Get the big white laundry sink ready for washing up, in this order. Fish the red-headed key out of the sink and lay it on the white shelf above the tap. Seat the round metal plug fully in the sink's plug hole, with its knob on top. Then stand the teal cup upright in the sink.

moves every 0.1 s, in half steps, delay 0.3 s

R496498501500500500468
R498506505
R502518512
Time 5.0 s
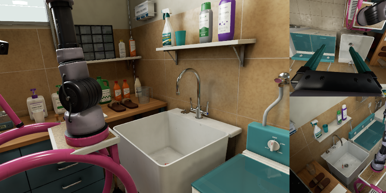C514 R505453391500600500447500585080e424425431

R508538527
R515560539
R519580550
R521588554500502500500
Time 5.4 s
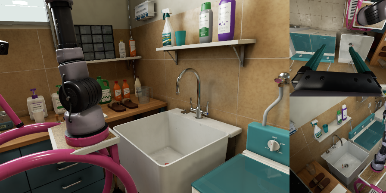C514 R506458394500600500447500585049e423425432

R520592559
R520592559499502498500
R520594559499502498500
R518592559
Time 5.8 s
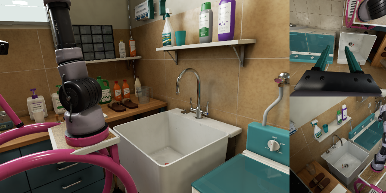C514 R511476405499600500448499585048e420425433

R518594559500502500500
R518594559500504500500
R518592558
R516592558501504497500
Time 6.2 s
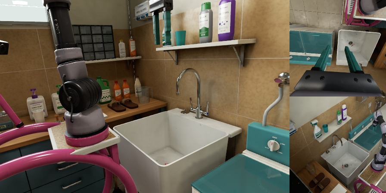C514 R516499419499600499449500586048e420425433

R516592558501504497500
R516592560501504497500
R515594561500504500500
R512594560500504500500
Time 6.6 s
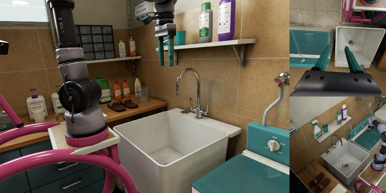C514 R520516429499600500451500587048e427424432

R512594560501506497500
R510592560501506497500
R510592560502506499500
R510592560502506499500
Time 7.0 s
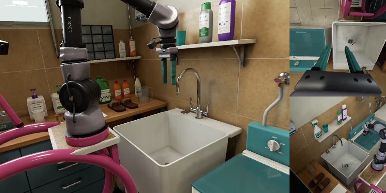C514 R523539443499600500455500589048e440425430

R506594562501508497500e590520496
R504592562501510497500
R504592561501510497500
R503592563501510497500
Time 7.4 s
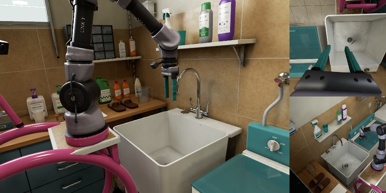C514 R525557454499600500459500591048e458428429

R503592563501510497500
R503592563500512496500
R501590564502512495500
R500590566502512495500
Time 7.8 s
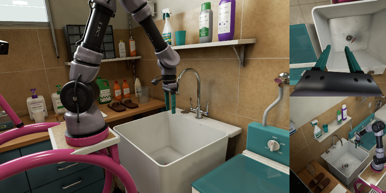C514 R527577467500600500466500594048e478435435

R501590564502514493500
R500590566502516493500
R500588566503516490500
R500588568503516490500
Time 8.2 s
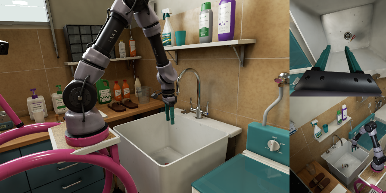C514 R527597481503600501475500597048e493446452

R498588569502518489500
R498586569501520487500
R497586570501520487500
R497586570501520485500
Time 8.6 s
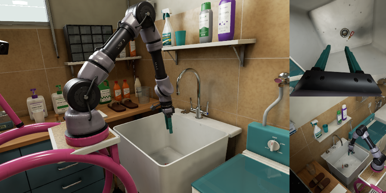C514 R528619497511599501489500599048e497461476

R495588566501520485500
R494588564501520485500
R499592558499520487500
R497596555499518487500
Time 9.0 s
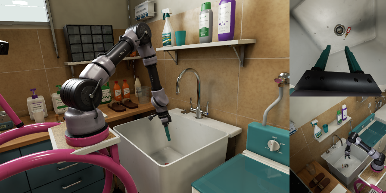C514 R527635510519598499502500600048e489479503

R498598546500514489500
R495602538498512490500
R498602529499510492500
R497596520500506496500
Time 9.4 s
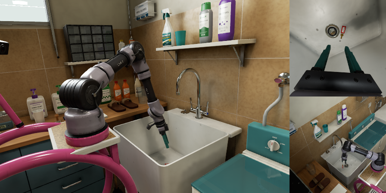C514 R527656521527596496514500599048e480502521

R500576511501504497500
R498552505
R496528501
R499510498
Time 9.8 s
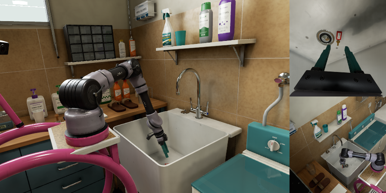C514 R527676526530595493520501598048e475524528

hold
R499498498
hold
hold
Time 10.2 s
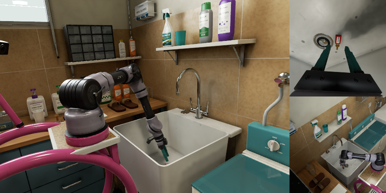C514 R527680526530595494520500598048e475528528

R498498501
hold
hold
R497496499
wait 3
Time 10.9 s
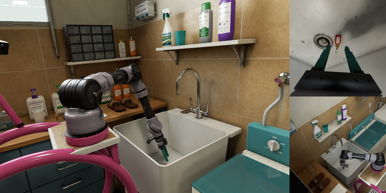C514 R526680526530595494520500598048e475528528

R500508500
R500520500
R499532498
R500538500500498500500
R501536497
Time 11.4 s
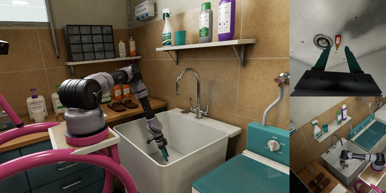C514 R526682526530595494520500598048e475530528

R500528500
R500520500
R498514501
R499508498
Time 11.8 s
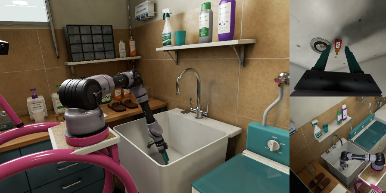C514 R527690526530595494519501598048e475537528

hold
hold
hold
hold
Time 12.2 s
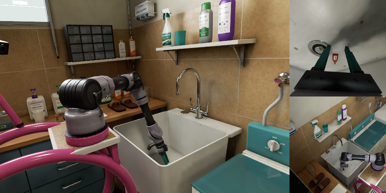C514 R527692526530595494519500598048e475540528

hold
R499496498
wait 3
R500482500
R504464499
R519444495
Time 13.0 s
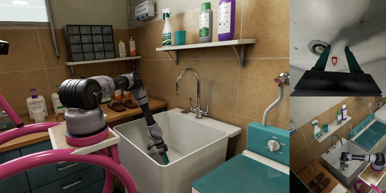C514 R527692526530595494519500598048e475540528

R540436487499500498500
R571454477499498498500
R587484471500496500500
R575518472
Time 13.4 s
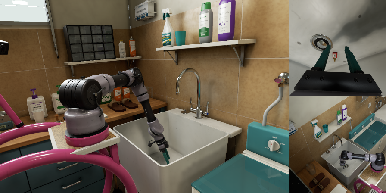C514 R531682525531595494519500598048e478530527

R547540482500498500500
R521546492500498500500
R509538496
R502528499
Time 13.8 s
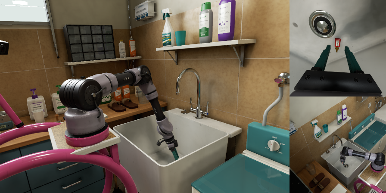C514 R545685520530595494517500599048e491533520

R500520500
hold
R499500498
hold
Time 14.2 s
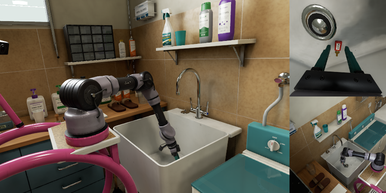C514 R547692520530595495517500599048e492541518

hold
R498498501500500500460
R498498501500500500460
R498498501500500500460
hold
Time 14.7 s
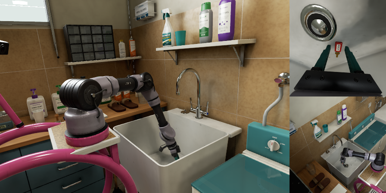C514 R547692520530595495517500599048e492541518

R499496498500500500470
hold
hold
R498498501
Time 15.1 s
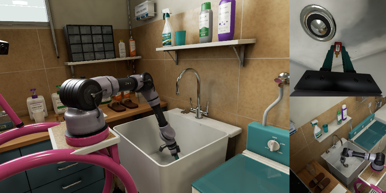C514 R547692520530595494517500599023e492541518

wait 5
R500482500
R498464501500498500500
R495436504502496499500
R491414505500494500500
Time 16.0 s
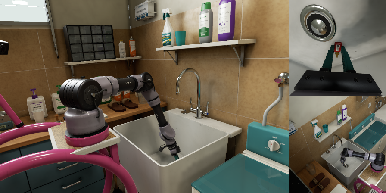C514 R547692520530595494517500599023e492540518

R487396511500492500500
R482390515500490500500
R477388519500488500500
R476388520498486501500
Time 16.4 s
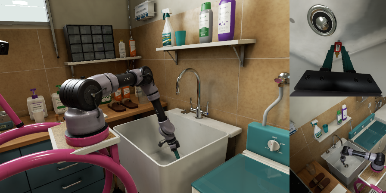C514 R546678521531595496513500599023e491524519

R472390523498484501500
R472392523498484501500
R471390524500482500500
R472390521500484500500
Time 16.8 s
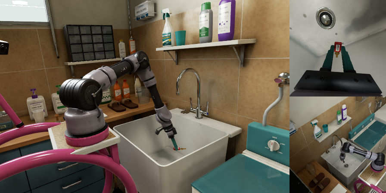C514 R541655525531595499504500600023e485501517

R475388518500484500500
R479388517500484500500e473406452
R479388512500486500500e477408445
R482386509498488501500
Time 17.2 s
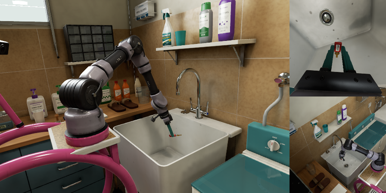C514 R536632530531595503492500600023e478481512

R483386506498488501500
R485386506500488500500
R485386501500488500500
R487384501500488500500
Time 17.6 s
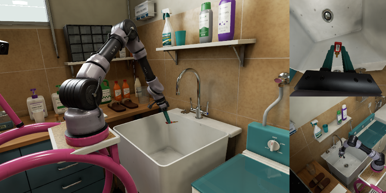C514 R531606533530595506480500598023e472462499

R487386501500490500500
R489386498500490500500
R490386497498490501500
R490384497498490501500
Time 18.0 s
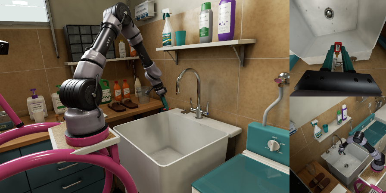C514 R529585533530595509473500596023e466446484

R490386495500492500500
R490386495500492500500
R493386494500490500500
R494386496500490500500
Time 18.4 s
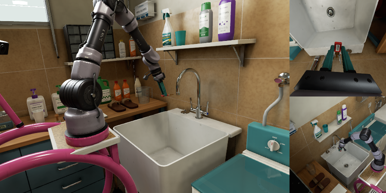C514 R527558532529595511465500594023e459436468

R498384494500492500500
R500386496500492500500
R503386497500490500500
R506386500500490500500
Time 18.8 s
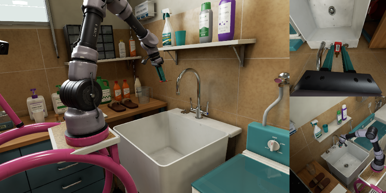C514 R526538531529595513460500591023e453430456

R513386501498490501500
R519388504498490501500
R528392506500490500500
R538394509500490500500
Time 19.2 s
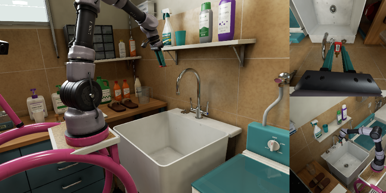C514 R527514531528595515453500588023e449428450

R554406514500488500500
R569418519500488500500
R586440523500490500500
R597460530502490499500
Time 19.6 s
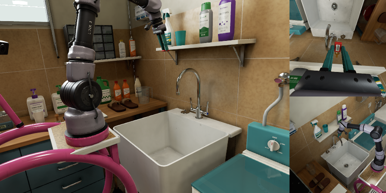C514 R534491533526595516447500585023e453429452

R602480532501490497500
R599496531501492497500
R581516527499494498500
R558530518500496500500
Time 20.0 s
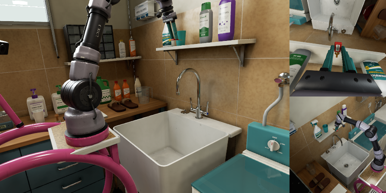C514 R553480538524595519440500580023e469437464

R535532512
R519532506502498499500
R506526504
R501518502
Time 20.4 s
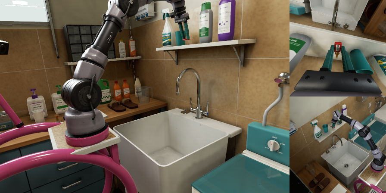C514 R568484543523595519437500578023e481446471

R496508501
hold
hold
R497498499
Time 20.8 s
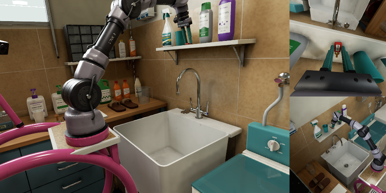C514 R571490544523595520436500577023e481446471

hold
hold
hold
R495498498
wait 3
R498498501499500498515
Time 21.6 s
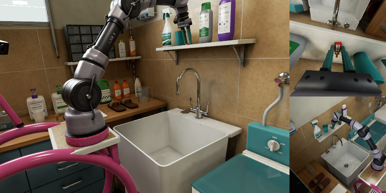C514 R570490544524595520436500577023e481446470

hold
R497498499500500500500
R497498499
hold
hold
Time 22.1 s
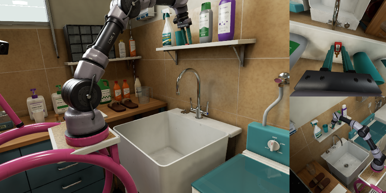C514 R570490544524595520436500577038e481446470

R493482498
R486466497
R465450498
R441446503501502497500
R414468511503504497500
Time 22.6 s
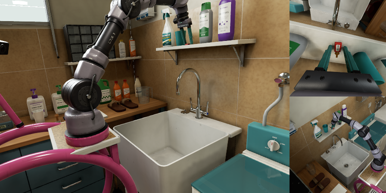C514 R570488543524595520436500577038e481446470

R401504516503504497500
R403540522502504495500
R414562526502502495500
R430580531503500497500
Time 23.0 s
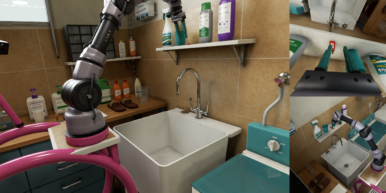C514 R557481545526594521438500578038e469438466

R448592533504500499500
R463600533
R476604533501498497500
R484606532
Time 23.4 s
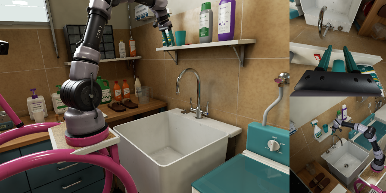C514 R541495551529593522439500579038e459434463

R492604531501498497500
R499606530504498499500
R502606529
R509606529503498497500
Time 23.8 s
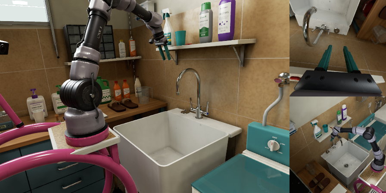C514 R536518558530593523438500578038e461437469

R514606527
R524606523503500497500
R531604520505502496500
R539600517504502494500
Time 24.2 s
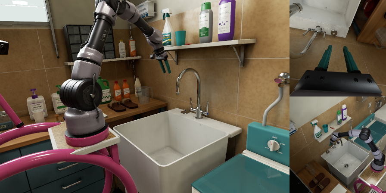C514 R538540564531592525437500578038e467443478

R544596515504502494500
R554594512506502493500
R559592510506502493500
R560592511506502493500
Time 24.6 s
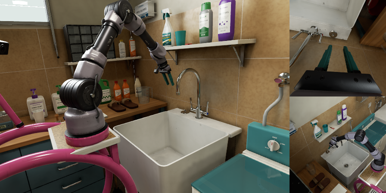C514 R547565569534590527438500578038e475454489

R557590515504502494500
R551588517502502495500
R545578517503502497500
R531556514
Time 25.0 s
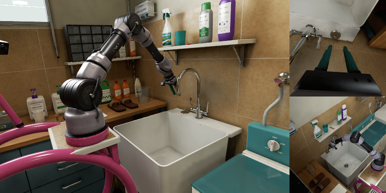C514 R559585572538588529439500579038e484468497

R519534510
R507514506501500497500
R501504502
hold
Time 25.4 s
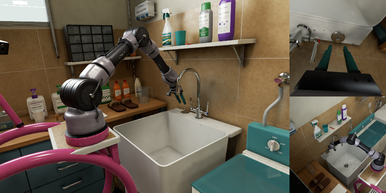C514 R566598575539587530440500580038e491480502

R499498498
hold
hold
hold
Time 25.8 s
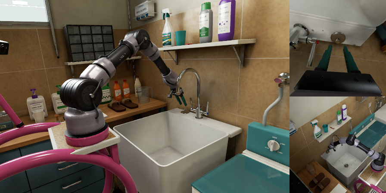C514 R567600575540587530440500580038e490481503

R501508502
R506520504
R509532507
R512536508
R510536509
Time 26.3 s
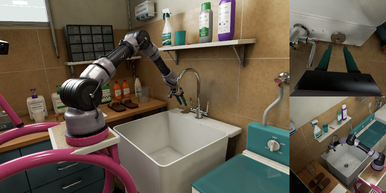C514 R567601576540587530440500580038e491483504

R509530507
R506520504
R503512503
R501506502
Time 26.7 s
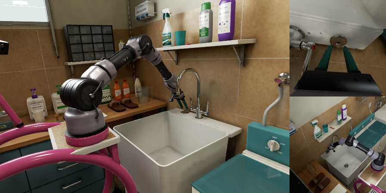C514 R570610578540587530440500580038e494490506

hold
hold
hold
hold
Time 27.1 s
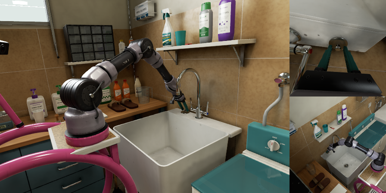C514 R571612578540587530440500580038e495492507

hold
R499494498
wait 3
R497498499500500500462
hold
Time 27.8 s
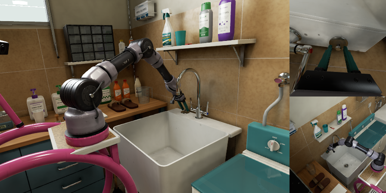C514 R571612578540587530440500580038e495492507

hold
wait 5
R493484498
R483470496
R463452486500498500500
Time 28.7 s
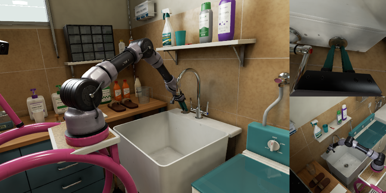C514 R571612578540587530440500580020e495492507

R442448477500496500500
R420458468500494500500
R407480458500494500500
R405504448500494500500
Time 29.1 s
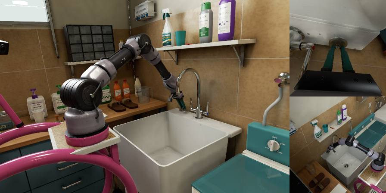C514 R564604575540586531439500579020e490482505

R412524442498492501500
R427544431498494501500
R444556425500496500500
R461566421
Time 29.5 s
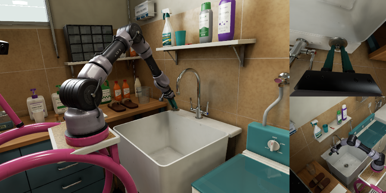C514 R545604565538586533435500576020e479471504

R474570420500498500500
R484574423e523540517
R488578423e528550517
R488578423e531556518
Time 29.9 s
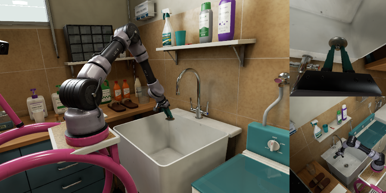C514 R537618550538586534433500575020e478474507

R490578423e532562518
R488578423500502500500e532568518
R484580425
R486580428500504500500
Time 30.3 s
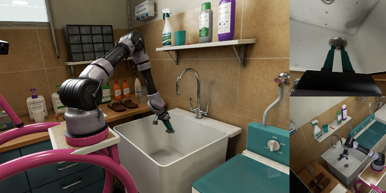C514 R534634534537586534433500574020e485486510

R485584431500504500500
R485590439500504500500
R489594449500504500500e529602508
R492592462e522600507
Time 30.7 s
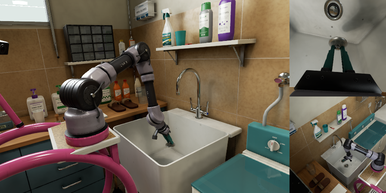C514 R532652519538587533435500576020e492502513

R494584472e517592504
R494562485
R496538495
R499516498
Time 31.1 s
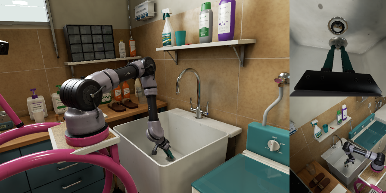C514 R530672510538587532436500577020e498523514

R499506498
hold
hold
hold
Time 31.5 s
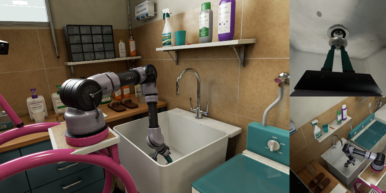C514 R530678509538587532436500577020e498529514

R498508501
R497520499
R499532498
R499536498
R500534500
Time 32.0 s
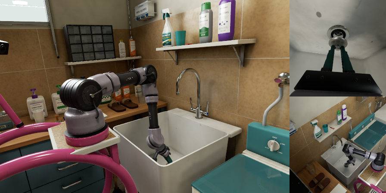C514 R530680509538587532436500577020e498531514

R497528499500502500500
R500520500
R497514499
R500506500
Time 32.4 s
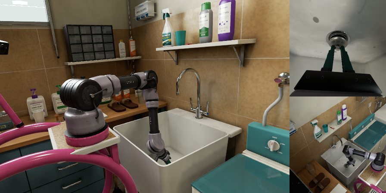C514 R530687509538587532437500577020e499538514

hold
hold
R498502501500500500525
hold
hold
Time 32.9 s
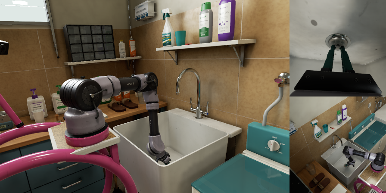C514 R530689509539587532437500578020e499540513

hold
R500500500
hold
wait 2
R497482499500500500535
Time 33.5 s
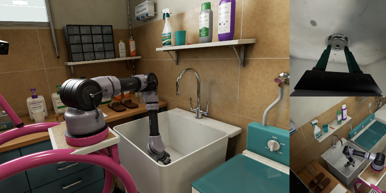C514 R530690509539587532437500578045e499541513

R498464501
R498436507e490440508
R497414510e486418509
R497396516500498500500e483398506
R497388520
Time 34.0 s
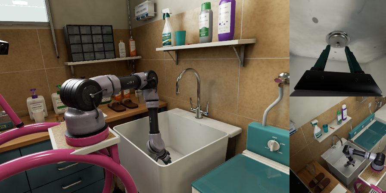C514 R530683510538587532437500578079e498534514

R495388526
R494388530498500501500
R493390533
R494390534
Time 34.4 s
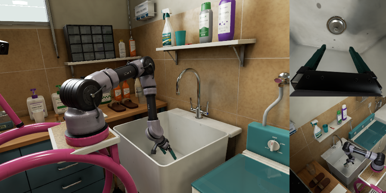C514 R529661514538587532436500577080e494511514

R494390534499498503500e457390476
R491388533e452392469
R491388531e452394463
R490388530
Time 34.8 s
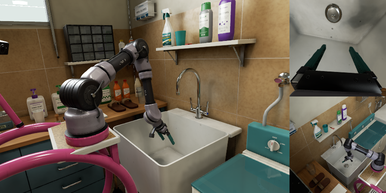C514 R528635522537588531436500576080e486487511

R488388526
R485388523498500501500
R482386520
R481388518
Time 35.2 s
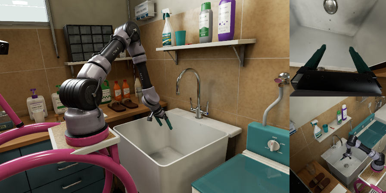C514 R526615527537588531436500576080e475466501

R482388515
R480386514499500503500
R478386510
R480386510
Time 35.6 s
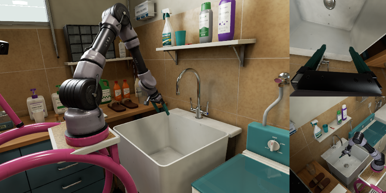C514 R523591531536588531436500576080e464448488

R481386512
R485386512
R494386513
R501386515499500498500
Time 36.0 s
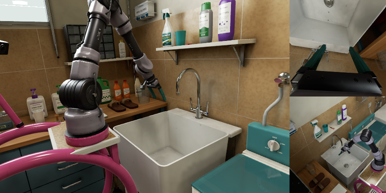C514 R519568534535588530436500577080e454435470

R506384517501498497500
R512386519
R520388520502498499500
R526388522501498497500
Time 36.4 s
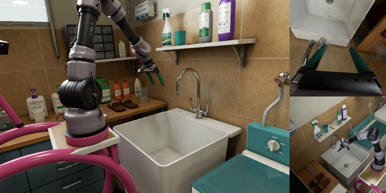C514 R519544537536588531435500576080e447429457

R529390525503496497500
R533392526503496497500
R540394526503496497500
R542396527502496495500
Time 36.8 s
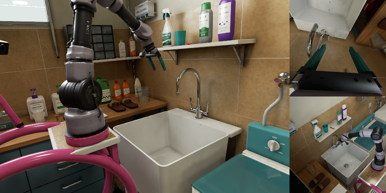C514 R524521541537587533434500575080e445428450

R545398528504496494500
R547398527505496496500
R549398528505496496500
R552400530505496496500
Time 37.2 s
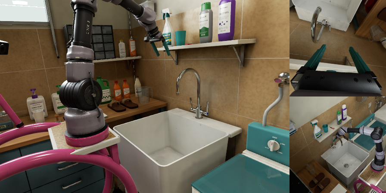C514 R533499547538585536431500573080e447428451

R551402532504496494500
R553404533504496494500
R552412536505496496500
R551424534505496496500
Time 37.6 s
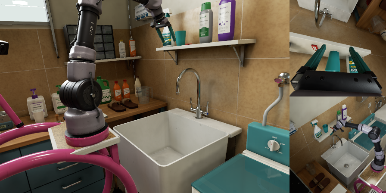C514 R544478553539583539429500571080e453431457

R541454529
R529478521
R515494511
hold
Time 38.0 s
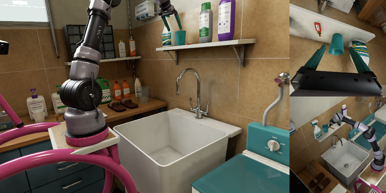C514 R555463561540581542427500569080e463436467

hold
hold
hold
hold
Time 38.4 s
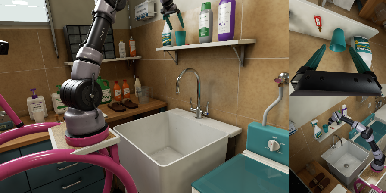C514 R557463562540581542427500569080e465438469

hold
R496498500
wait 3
R501506504
R507518512
R516536520
R521546526
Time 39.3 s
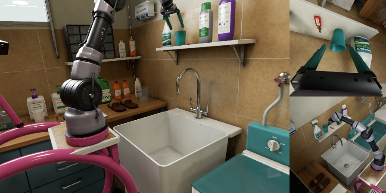C514 R557463562540581542427500569080e465438469

R523546526
R519540523
R515532518
R509524514
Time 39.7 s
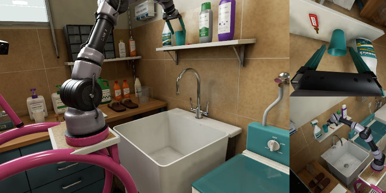C514 R561472567540581542427500569080e469441473

R506516511
R505510507
R501506504
hold
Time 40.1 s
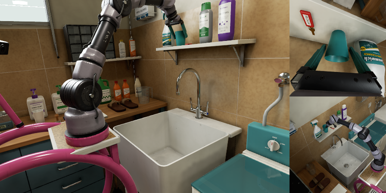C514 R564479570540581542427500569080e471444475

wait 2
R497496499500500500460
R497496499500500500460
R497498499502500499460
R497498499502500499460
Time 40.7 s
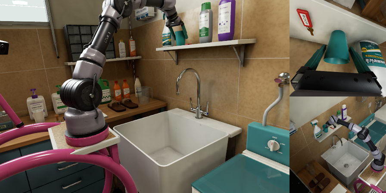C514 R565480571540581542427500569080e472444476

R497498499500500500490
R497498499499500498490
R497498499499500498490
hold
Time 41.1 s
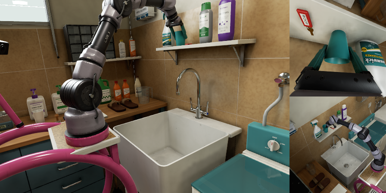C514 R565479571540581543427500569069e471444476

hold
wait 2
R497484499
R496466495
R484446487
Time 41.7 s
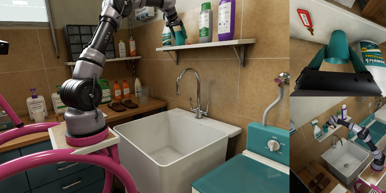C514 R564479571541581543427500569069e471444476

R470436473
R445448450
R425472432
R416500425500498500500
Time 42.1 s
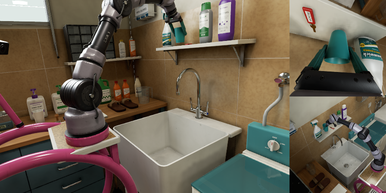C514 R562470568541581543427500569069e470442474

R418524431
R432556445
R444582459
R458600475
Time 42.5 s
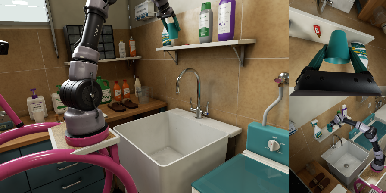C514 R547470554541580543427500568069e454431457

R466604483
R473608491499498503500
R476608494
R481610496500498500500
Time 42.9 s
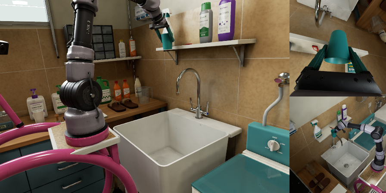C514 R537490548541581543427500568069e447427449

R484608497
R485610499
R485610501
R488610502
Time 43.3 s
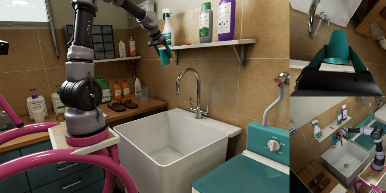C514 R534513547540581544426500567069e448428451

R489610504500498500500
R489610504
R489608504
R491608504
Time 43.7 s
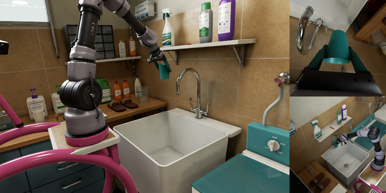C514 R532537548539581544426500567069e454431459

R491610504500498500500
R490610502
R490610502
R492610501
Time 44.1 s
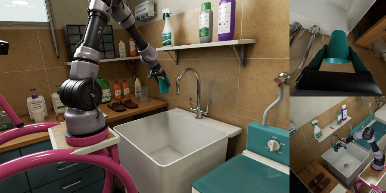C514 R530560549539581544425500566069e462438471

R494610500
R493608498500498500500
R491610499
R493610498
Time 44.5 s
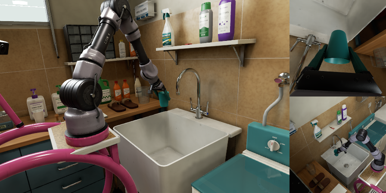C514 R529584549539581544425500566069e471449484

R493608498
R494608496e550586547
R495610493502498499500e551592543
R496610491e547596540
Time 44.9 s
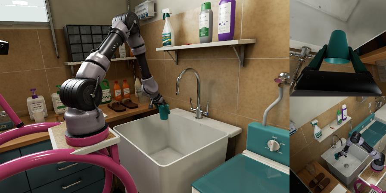C514 R528608549538581544424500565069e480465497

R496610491
R498610490
R498610490500498500500
R498608490
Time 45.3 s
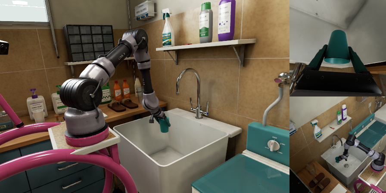C514 R527632548538581545424500565069e490485506

R498608490
R497606493
R498602494
R499586496
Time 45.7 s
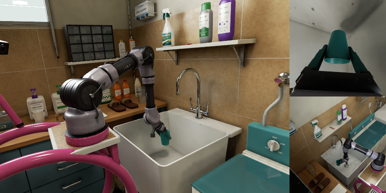C514 R527655546537581545423500564069e497507511

R499568496
R497550497
R497538497
R499526498
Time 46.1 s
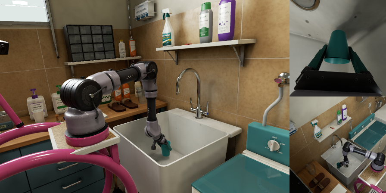C514 R527675545537581545423500564069e499526513

R500518500
R500508500
hold
hold
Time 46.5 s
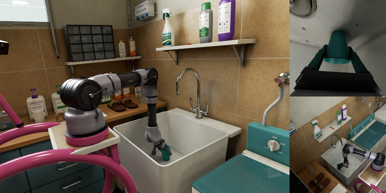C514 R527681545537581545423500564069e500533513

hold
hold
hold
R500496500
hold
hold
hold
R500498500500498500511
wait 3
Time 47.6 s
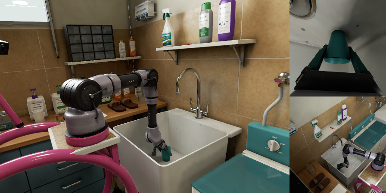C514 R527682545537581545423500564069e500533513

hold
hold
hold
hold
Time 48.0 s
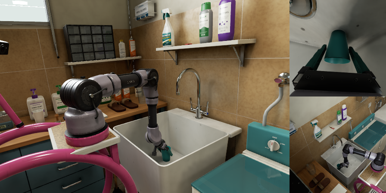C514 R527682545537581546423500563080e500533513

R493488492
R488474485
R480454476
R472436466
R467418463
R469408463
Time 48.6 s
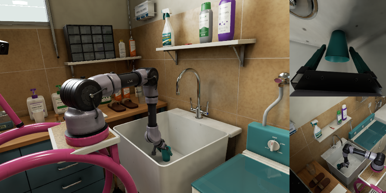C514 R526679543537581546423500563080e500528512

R473400469e484404491
R480398476
R483394483
R487396483
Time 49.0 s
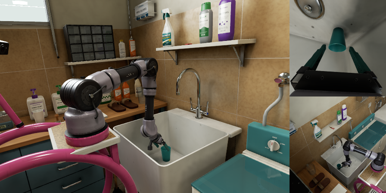C514 R519659535537581546423500563080e499510510

R489394487
R489394489
R490400491
R492414490
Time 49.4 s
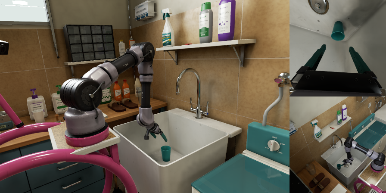C514 R516640532537581546423500563080e494488505

R495436493
R497458497
R497480499
R497492499
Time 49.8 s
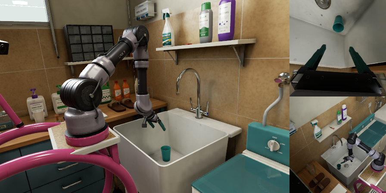C514 R515620530537581546423500563080e487471497

hold
hold
hold
hold
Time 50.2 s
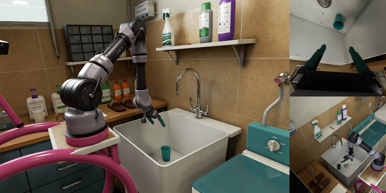C514 R514617530537581546423500563080e486468496

hold
hold
hold
hold
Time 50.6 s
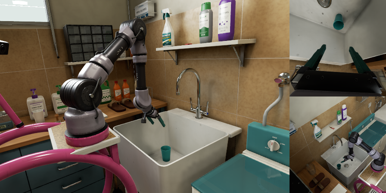C514 R514617530537581546423500563080e486468496

hold
hold
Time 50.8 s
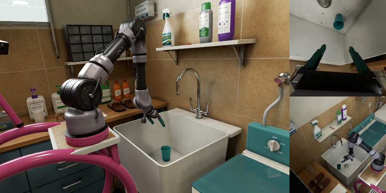C514 R514617530537581546423500563080e486468496

hold
hold
hold
hold
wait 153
done
